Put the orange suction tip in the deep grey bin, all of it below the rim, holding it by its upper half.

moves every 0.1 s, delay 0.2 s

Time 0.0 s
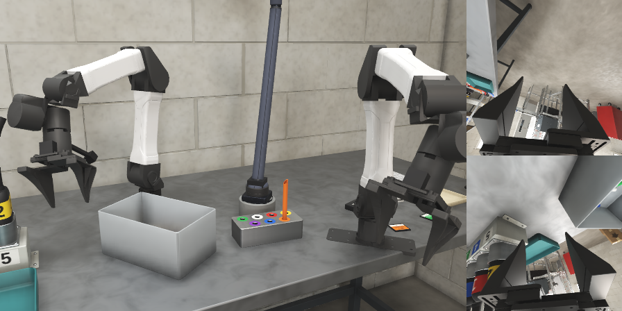C516 R409584457512585448599486500075 L567585400455586476570517430075

hold
R501499500499499500500
R504496500497498500500
R510491499492496500500
R517485498487493500500
R526480495482489500500
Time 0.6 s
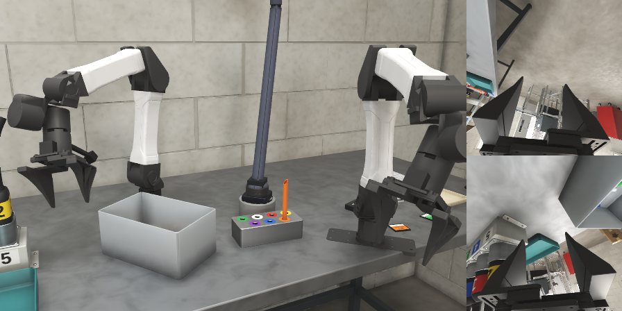C516 R409584457512585448599486500075 L567585400455586476570517430075

R534477493479485500500
R543476492478481499500
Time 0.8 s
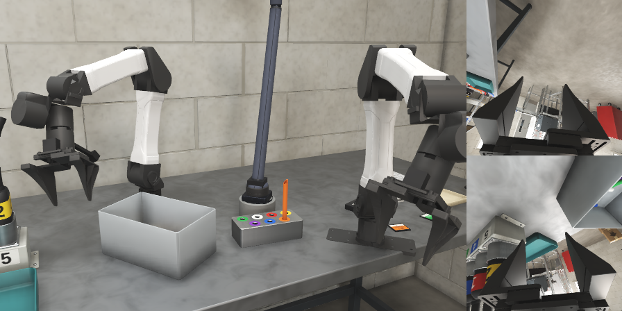C516 R411582458513582444599486503075 L567585400455586476570517430075

R552476493479478499500
R561477495482476498500
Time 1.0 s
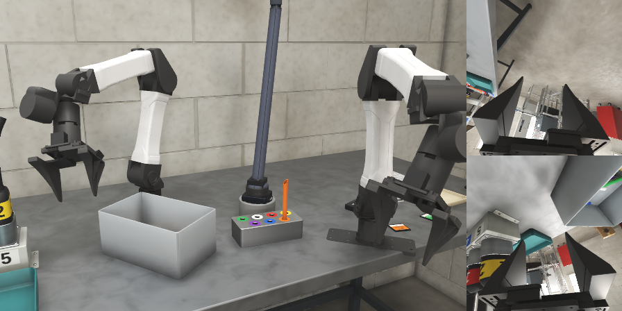C516 R418578458518575436598487512075 L567585400455586476570517430075

R568478498485474498500
R573480501489474498500
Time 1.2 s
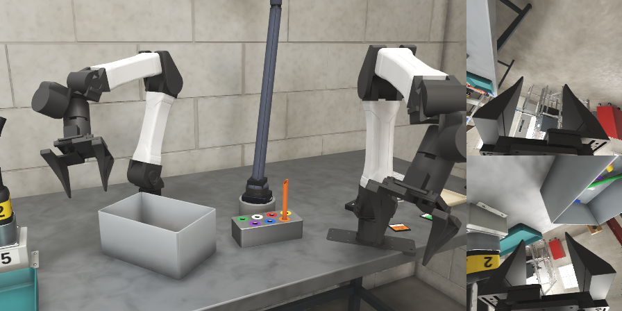C516 R424576457523570433597488521075 L567585400455586476570517430075

R575484504492474499500
R576488507495475499500
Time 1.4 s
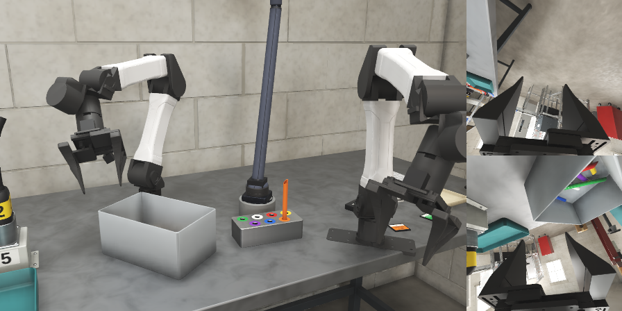C516 R434572457533565432593490535075 L567585400455586476570517430075

R574492509496477499500
R571494510497478500500
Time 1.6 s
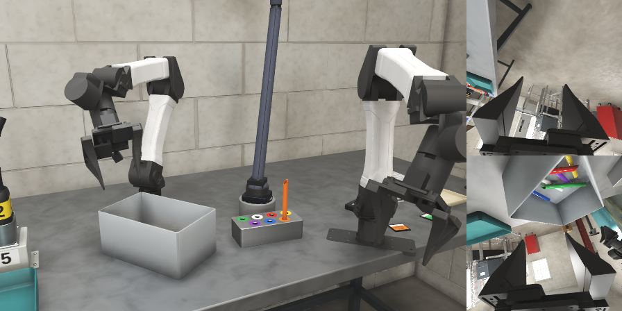C516 R446570458544562435586492550075 L567585400455586476570517430075

R569496510497479500500
R567499510496479500500
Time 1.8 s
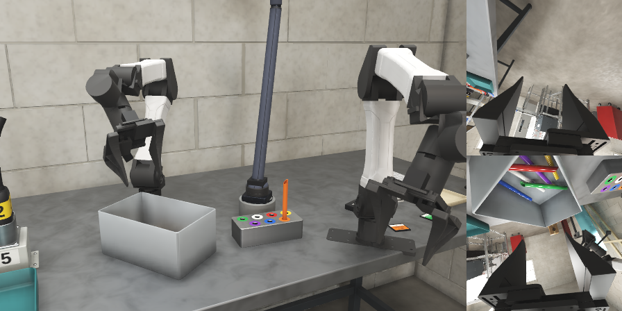C516 R461569461555561443575492565075 L567585400455586476570517430075

R566503512496479500500
R566507514495479499500
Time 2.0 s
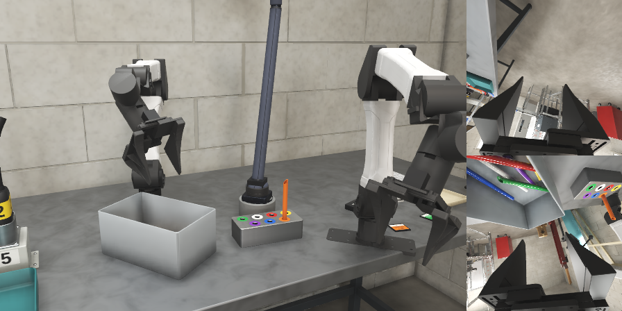C516 R470568463561560449568493573075 L567585400455586476570517430075

R566509515495479499500
R567511515494478497500
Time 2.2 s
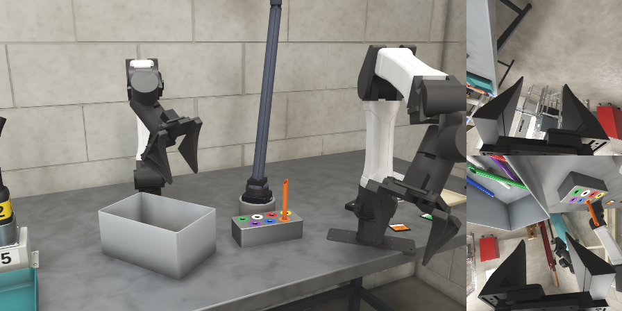C516 R480569466567560457558494581075 L567585400455586476570517430075

R568512514493478496500
R566514512493479495500
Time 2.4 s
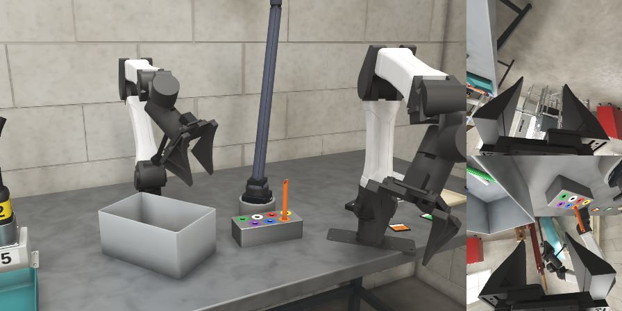C516 R492572471573560468544495590075 L567585400455586476570517430075

R564514510493480493500
R557514505493483492500
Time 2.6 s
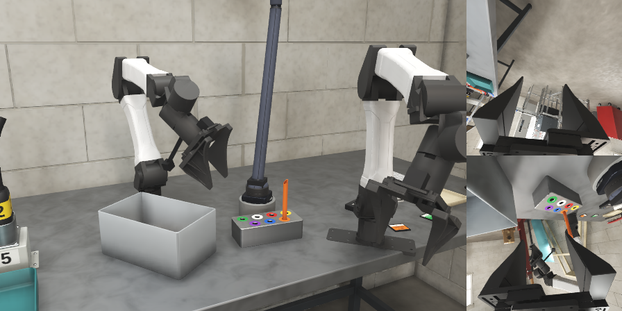C516 R499575473576559474536495593075 L567585400455586476570517430075

R549512500493486491500
R539508497494488491500
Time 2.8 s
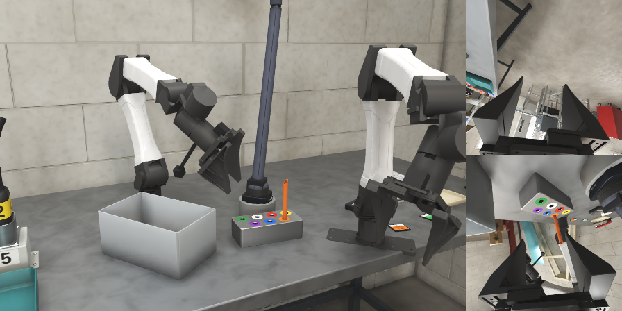C516 R508578476579558482525496597075 L567585400455586476570517430075

R530504496494491492500
R521499496495493493500
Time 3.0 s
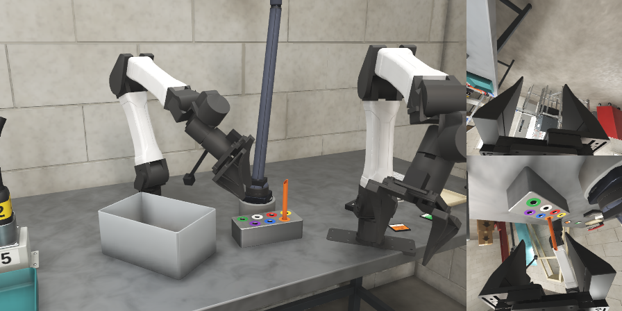C516 R514582476581556486519497598075 L567585400455586476570517430075

hold
hold
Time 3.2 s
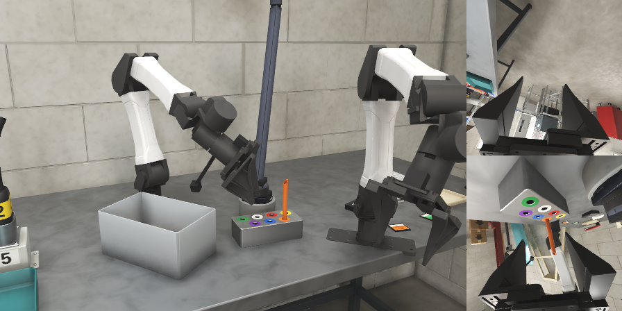C516 R518583476583554488515498599075 L567585400455586476570517430075

R505497499
hold
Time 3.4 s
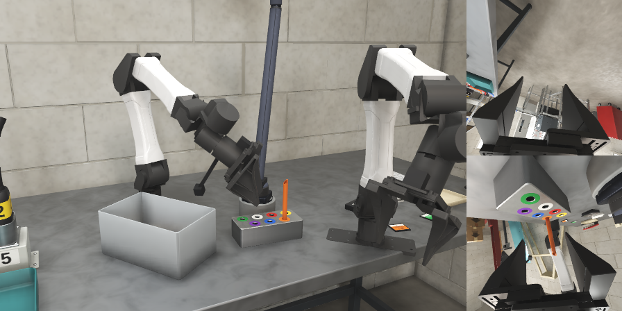C516 R520583475585552489514499599075 L567585400455586476570517430075

hold
hold
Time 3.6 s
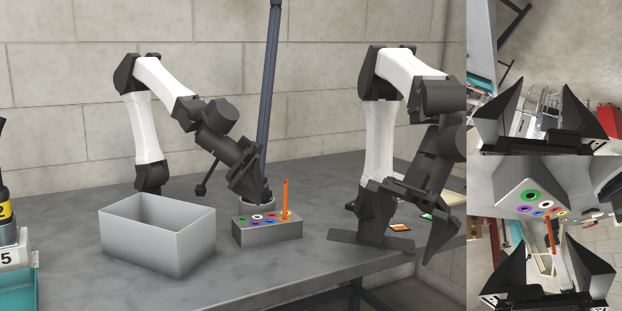C516 R520582475585551489513499599075 L567585400455586476570517430075

R507500502499499498496
R514501503499499498481
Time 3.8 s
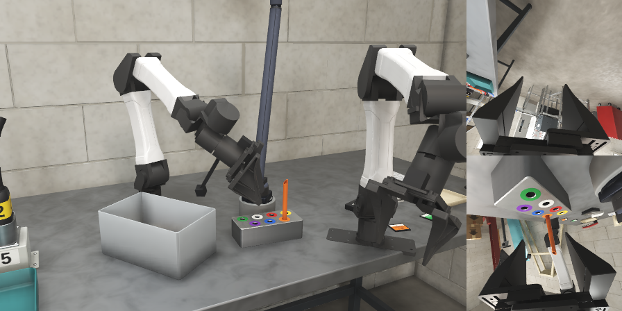C516 R520582475585551489513499599075 L567585400455586476570517430075

R524503504499499497500
R533504503499500495485
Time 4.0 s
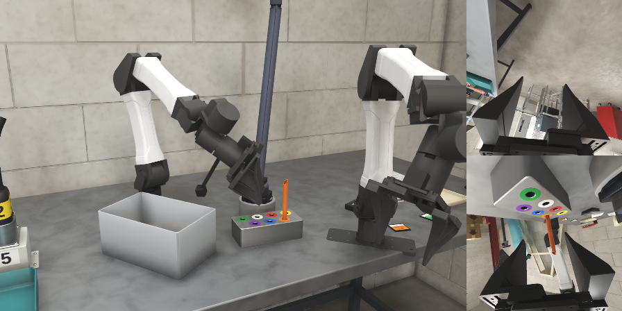C516 R521583476586551490512500599056 L567585400455586476570517430075

R536503501
R537499498499502494493
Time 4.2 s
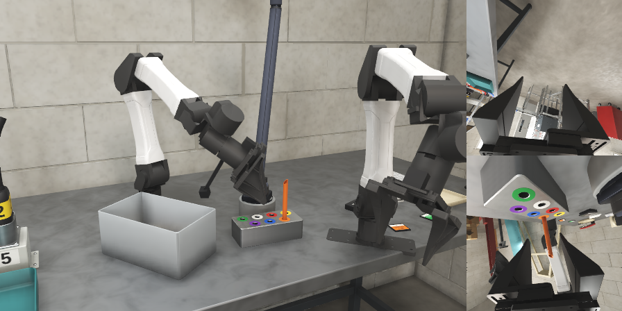C516 R525585478586551492510499600041 L567585400455586476570517430075

R532496496
R525494495
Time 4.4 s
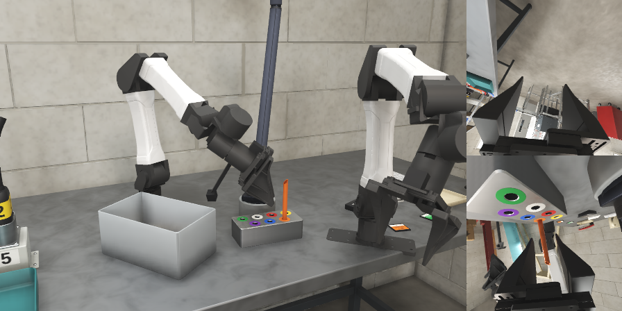C516 R530586479586550493509499600034 L567585400455586476570517430075

R516495495499503496500
hold
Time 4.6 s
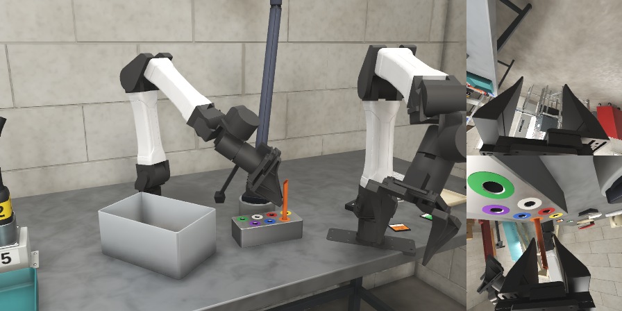C516 R534586479587548492509499600034 L567585400455586476570517430075

R505496496
hold
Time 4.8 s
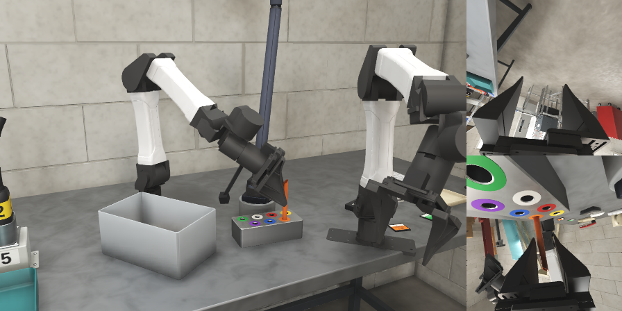C516 R535586478588547491510499599034 L567585400455586476570517430075

hold
hold
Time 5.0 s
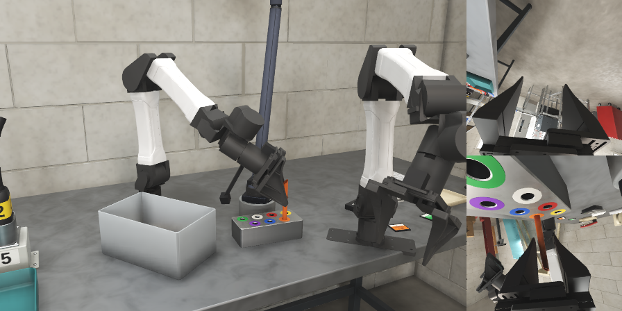C516 R536585478588547491511499599034 L567585400455586476570517430075

R504497495499501499491
R506497492499501499466
R506497492
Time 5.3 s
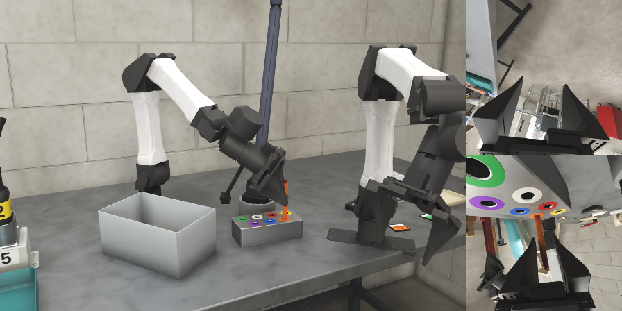C516 R536585478588547491511499599032 L567585400455586476570517430075

hold
hold
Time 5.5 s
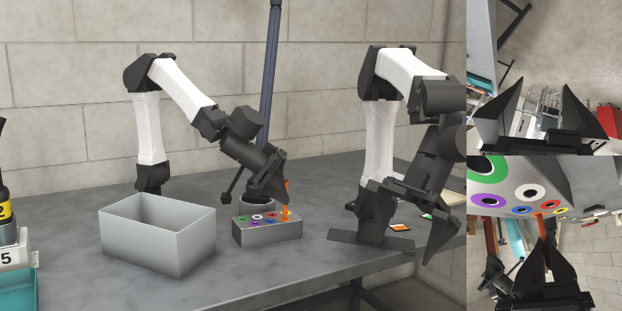C516 R536585476588547490512499599010 L567585400455586476570517430075

hold
hold
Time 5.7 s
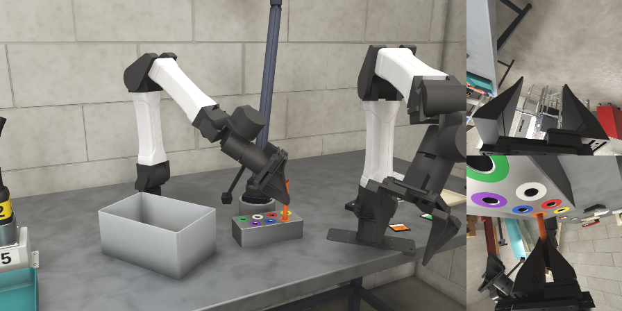C516 R536585476588547490512499599010 L567585400455586476570517430075

R504489498
R503480498
R503466499
R500454499499500498500
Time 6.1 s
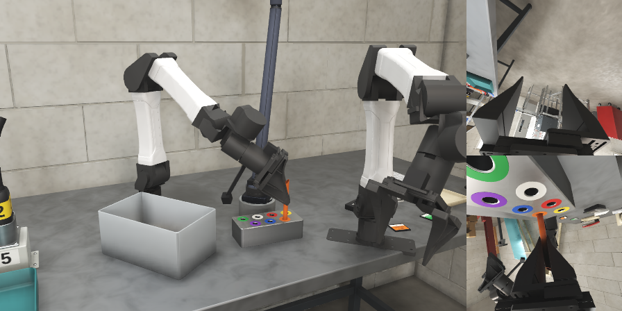C516 R537584476587548490512499599010 L567585400455586476570517430075

R493445498499501500500
R482444496500503504500
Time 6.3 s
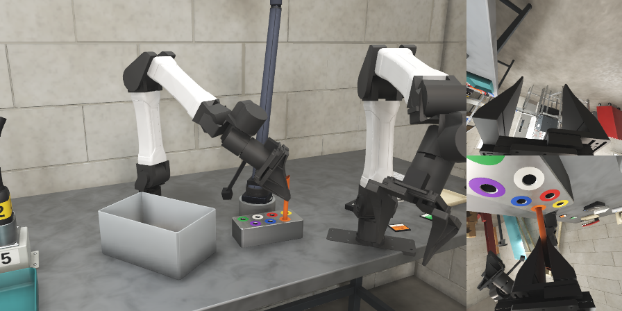C516 R537579476588547490512499599010 L567585400455586476570517430075

R463455493501506511500
R440475491504509521500
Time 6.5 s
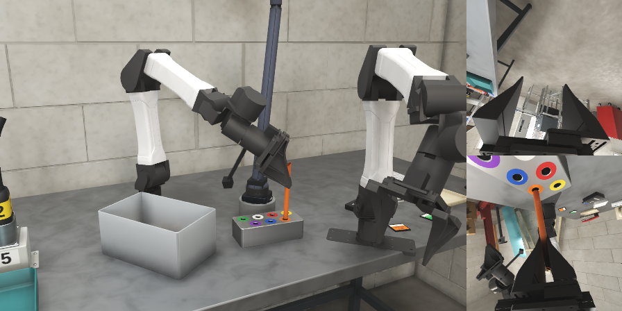C516 R537568475589544488513501599010 L567585400455586476570517430075

R422493489507511528500
R411503489508512532500
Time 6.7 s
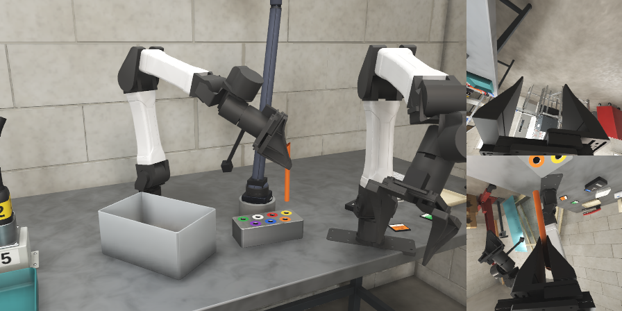C516 R532559472588546484517502599010 L567585400455586476570517430075

R406508490509512533500
R404510493510511532500
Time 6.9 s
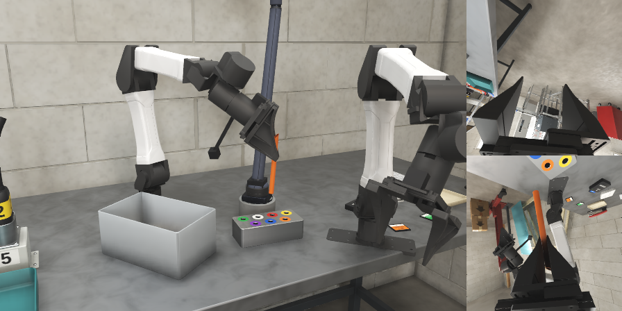C516 R522556468581555479523502597010 L567585400455586476570517430075

R404512495511511531500
R405513496511510530500
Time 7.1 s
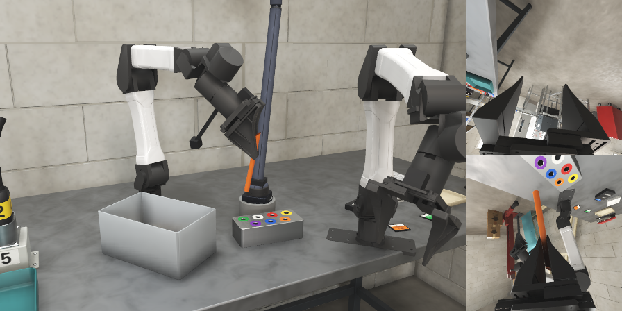C516 R510556465572565475530503595010 L567585400455586476570517430075

R407517496511509529500
R409519494511509528500
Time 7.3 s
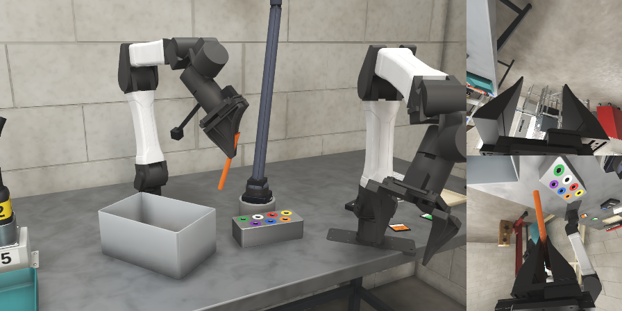C516 R497556462561574473537503593010 L567585400455586476570517430075

R414520493511508526500
R420520493511507525500
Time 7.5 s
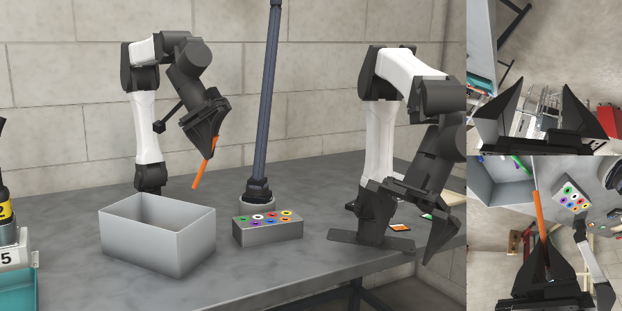C516 R481559459547584473544504590010 L567585400455586476570517430075

R431519495510505522500
R444517497509504519500
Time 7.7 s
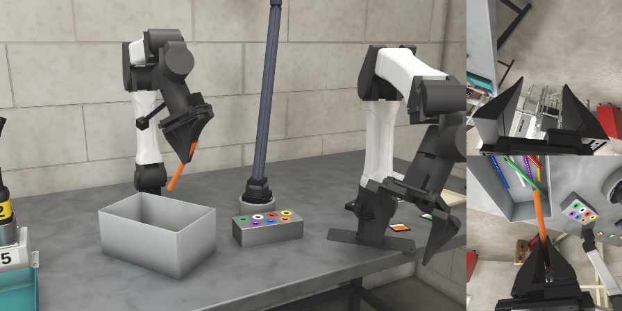C516 R472561457539588474548504588010 L567585400455586476570517430075

R458514499507502514500
R471509500505501510500
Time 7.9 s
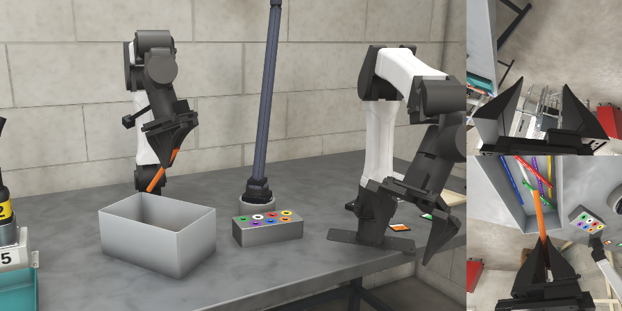C516 R464564456530593478550505586010 L567585400455586476570517430075

R482505501503500507500
R490503501
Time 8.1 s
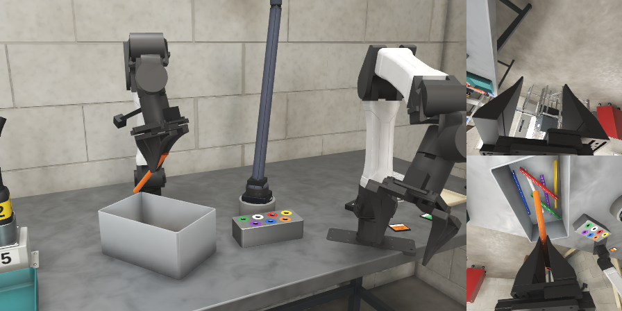C516 R459566456524595480552505585010 L567585400455586476570517430075

hold
hold
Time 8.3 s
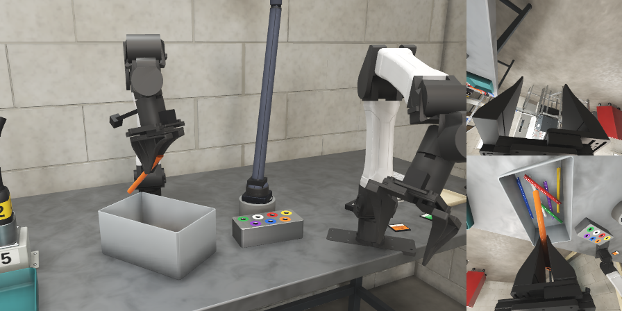C516 R457566456522596481552505585010 L567585400455586476570517430075

hold
R499506501502499503500
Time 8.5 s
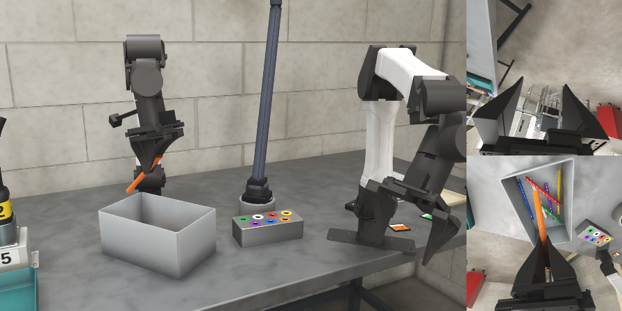C516 R456566456521596481552506585010 L567585400455586476570517430075

R500513500503498505500
R502526500506499509500
R503539498509499513500
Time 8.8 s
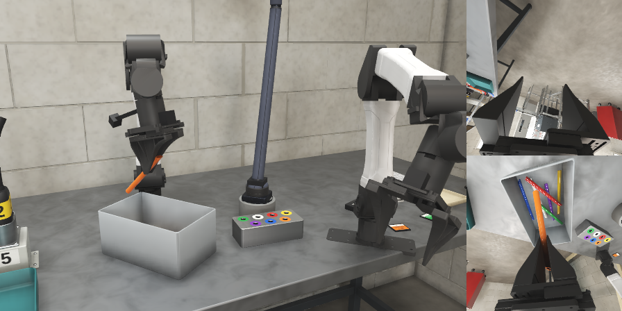C516 R457567456521596481551505586010 L567585400455586476570517430075

R503550496509500517500
R502556493509502519500
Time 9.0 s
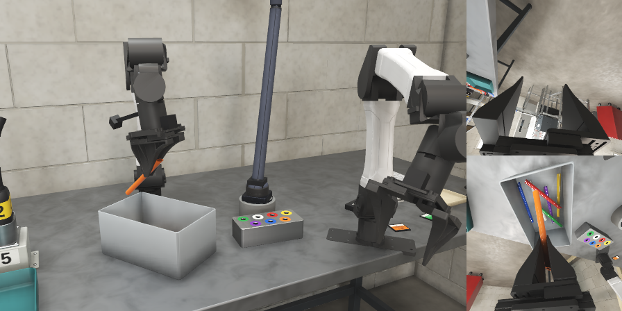C516 R457571457518597486549503587010 L567585400455586476570517430075

R500556492507503519500
R499554491505503517500
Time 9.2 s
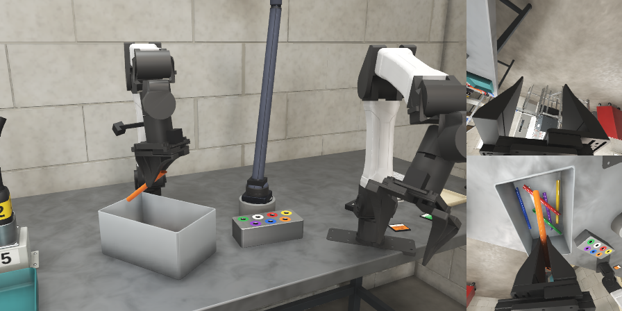C516 R458579457510599494548501588010 L567585400455586476570517430075

R498547492502503514500
R498539493500503510500
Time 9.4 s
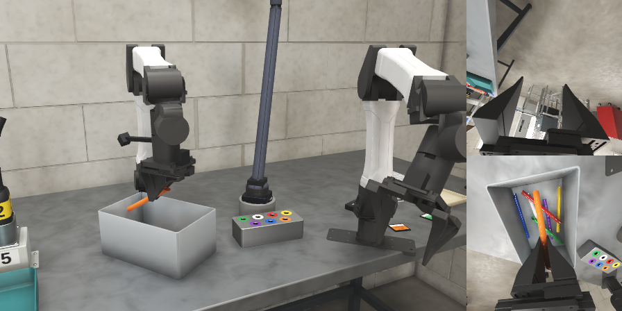C516 R459589457499600501548500588010 L567585400455586476570517430075

R498530493
R498522493
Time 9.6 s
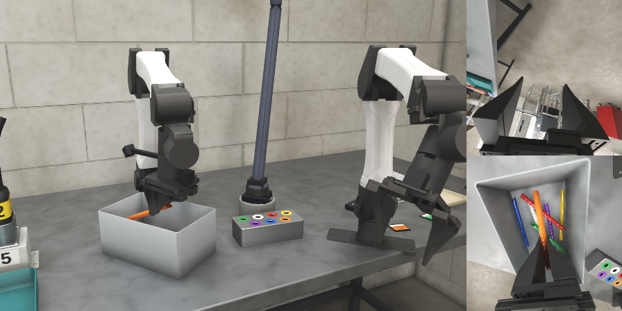C516 R458596457492600503548501588010 L567585400455586476570517430075

hold
R500507494497501501500
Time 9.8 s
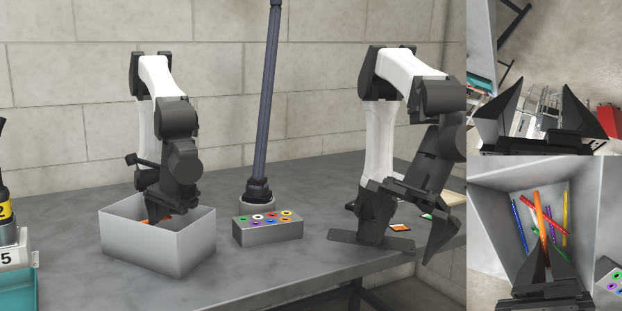C516 R458600457490599503549502587010 L567585400455586476570517430075

hold
hold
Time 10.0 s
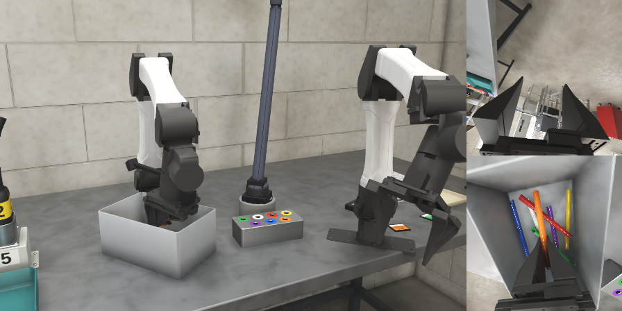C516 R458601456490599503549503587010 L567585400455586476570517430075

hold
hold
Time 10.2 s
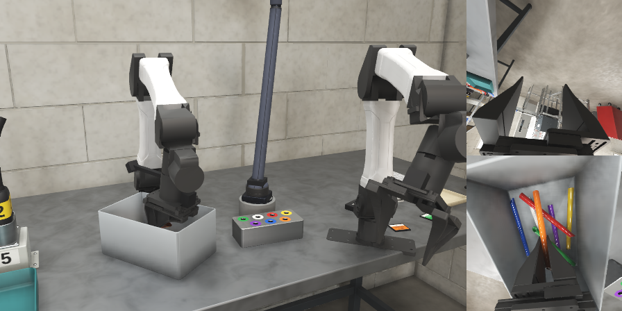C516 R458601456490600502549503587010 L567585400455586476570517430075

R499502500500501501516
hold
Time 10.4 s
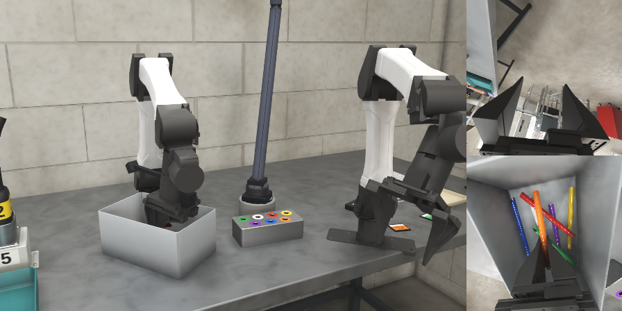C516 R458601456490599501549504587010 L567585400455586476570517430075

R500501500
hold
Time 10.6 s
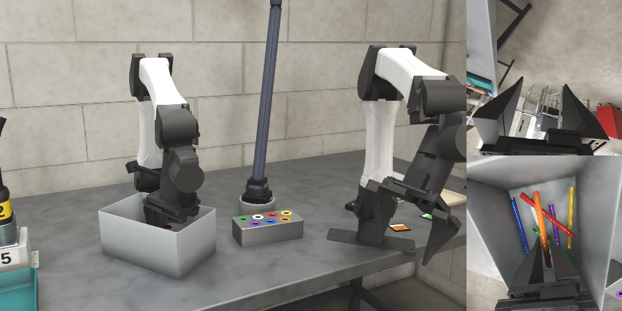C516 R458601456490599502549504587026 L567585400455586476570517430075

hold
R499496500499501500500
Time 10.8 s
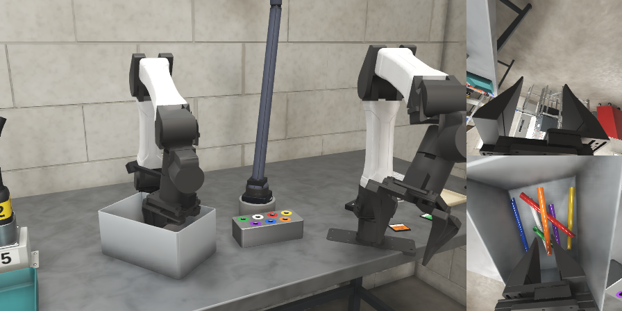C516 R458601456490599502549503587026 L567585400455586476570517430075

R499489500
R499476501497502497500
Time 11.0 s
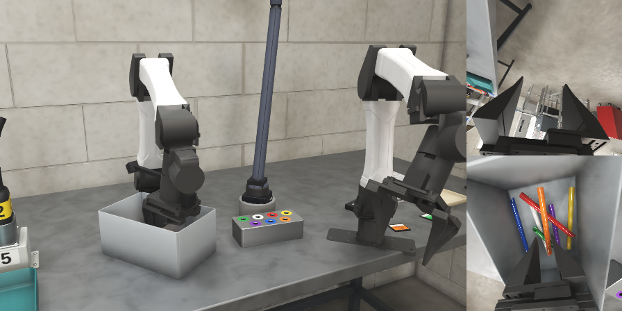C516 R458601456490599502549503587026 L567585400455586476570517430075

R500463502496503494500
R501455504494505489500
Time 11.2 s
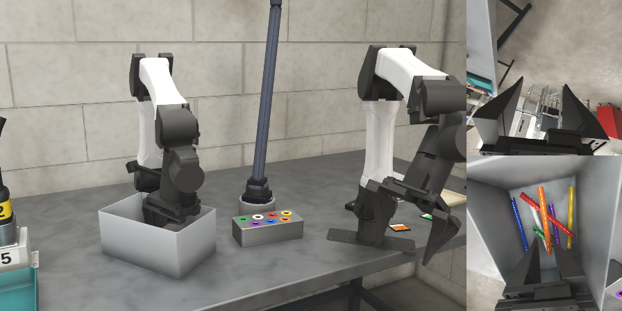C516 R458599455491600500549505587026 L567585400455586476570517430075

R501451505493506484511
R502453507492507480500
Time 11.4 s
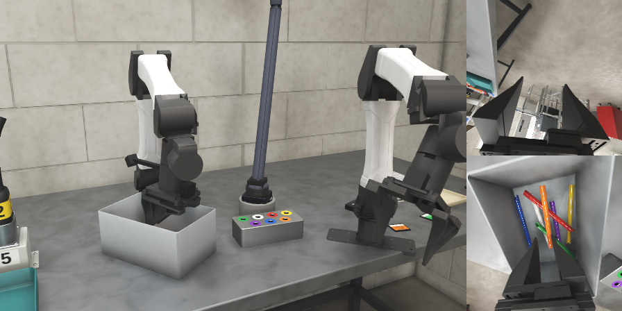C516 R458591454496600494551507585026 L567585400455586476570517430075

R503457507490507478525
R505463506489507477500
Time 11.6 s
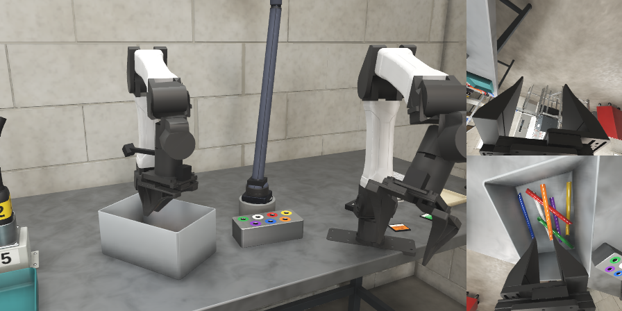C516 R457585454503599490555507583037 L567585400455586476570517430075

R507468504488507476513
R509472501486507476500
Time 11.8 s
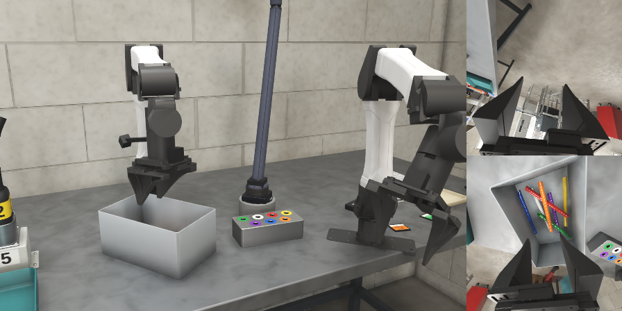C516 R457579455512598483559507581055 L567585400455586476570517430075

R510475498485507475505
R511477496483507475500
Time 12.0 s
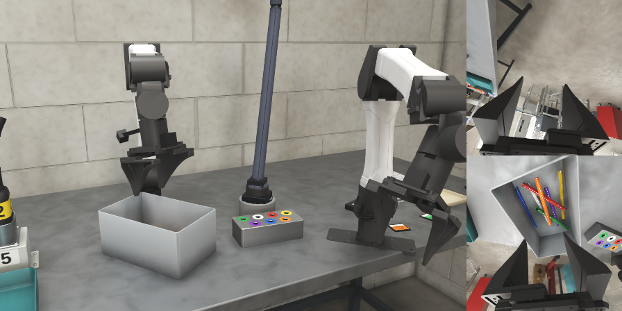C516 R457575456521595476562506578068 L567585400455586476570517430075

R512478495482507475500
R512481494482506477500
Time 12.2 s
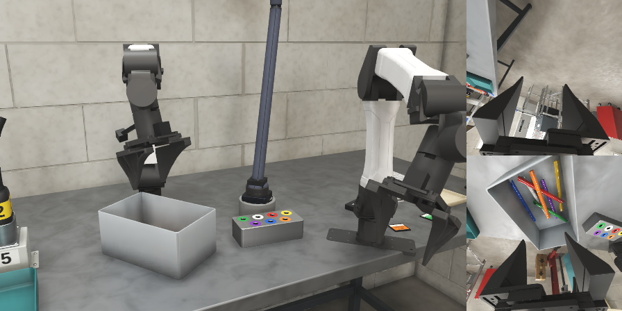C516 R457571456530590468566505575073 L567585400455586476570517430075

R512483492484505480500
R510486491487504484500
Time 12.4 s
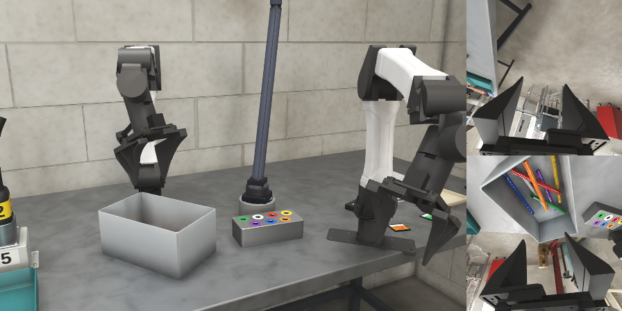C516 R457569456537584460569504572073 L567585400455586476570517430075

R509488491490503488500
hold
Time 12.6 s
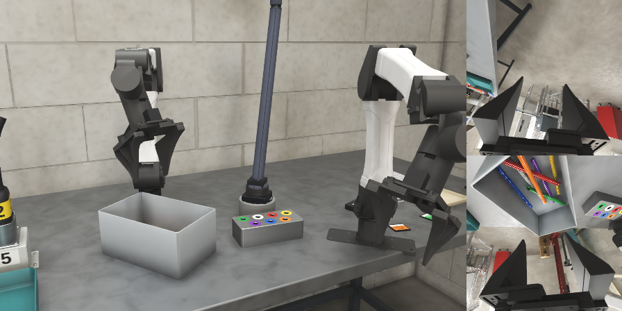C516 R458567456542578454571503570073 L567585400455586476570517430075

R506494495495501494500
R504496496
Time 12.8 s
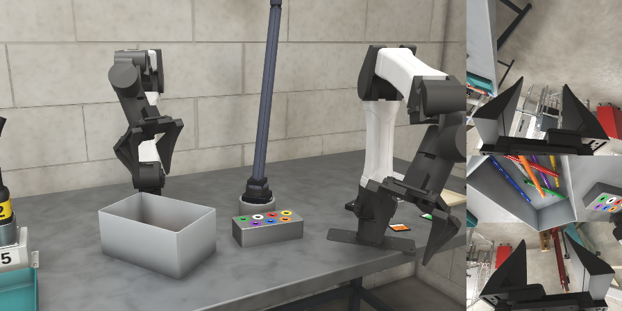C516 R459566455545574450572503569073 L567585400455586476570517430075

hold
hold
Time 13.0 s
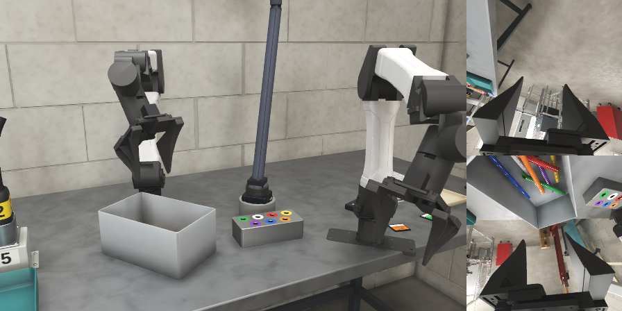C516 R460566455546573449572503569073 L567585400455586476570517430075

hold
hold
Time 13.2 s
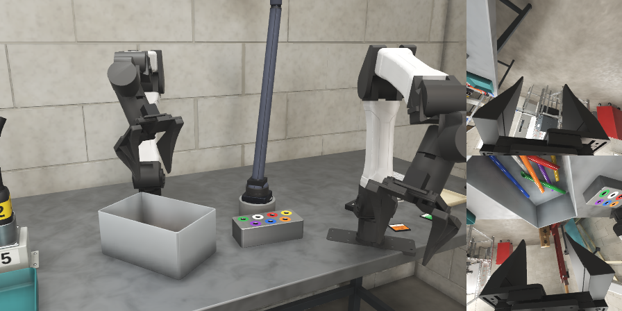C516 R460565455547572449572502569073 L567585400455586476570517430075

hold
hold
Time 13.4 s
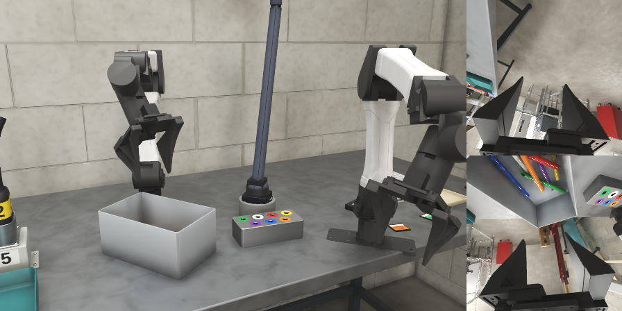C516 R460565454547572449572502569073 L567585400455586476570517430075

hold
hold
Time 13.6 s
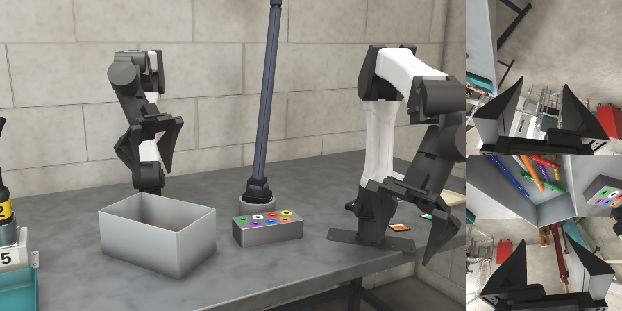C516 R460565454547572449572502569073 L567585400455586476570517430075

hold
hold
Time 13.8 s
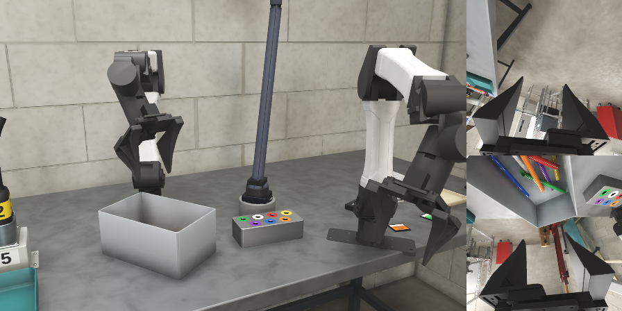C516 R460565454547572449572502569073 L567585400455586476570517430075

hold
hold
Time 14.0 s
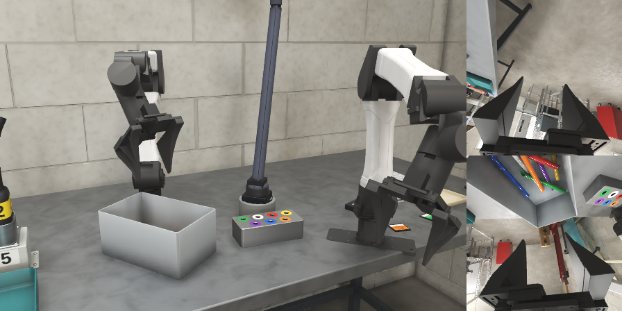C516 R460565454547572449572502569073 L567585400455586476570517430075

done
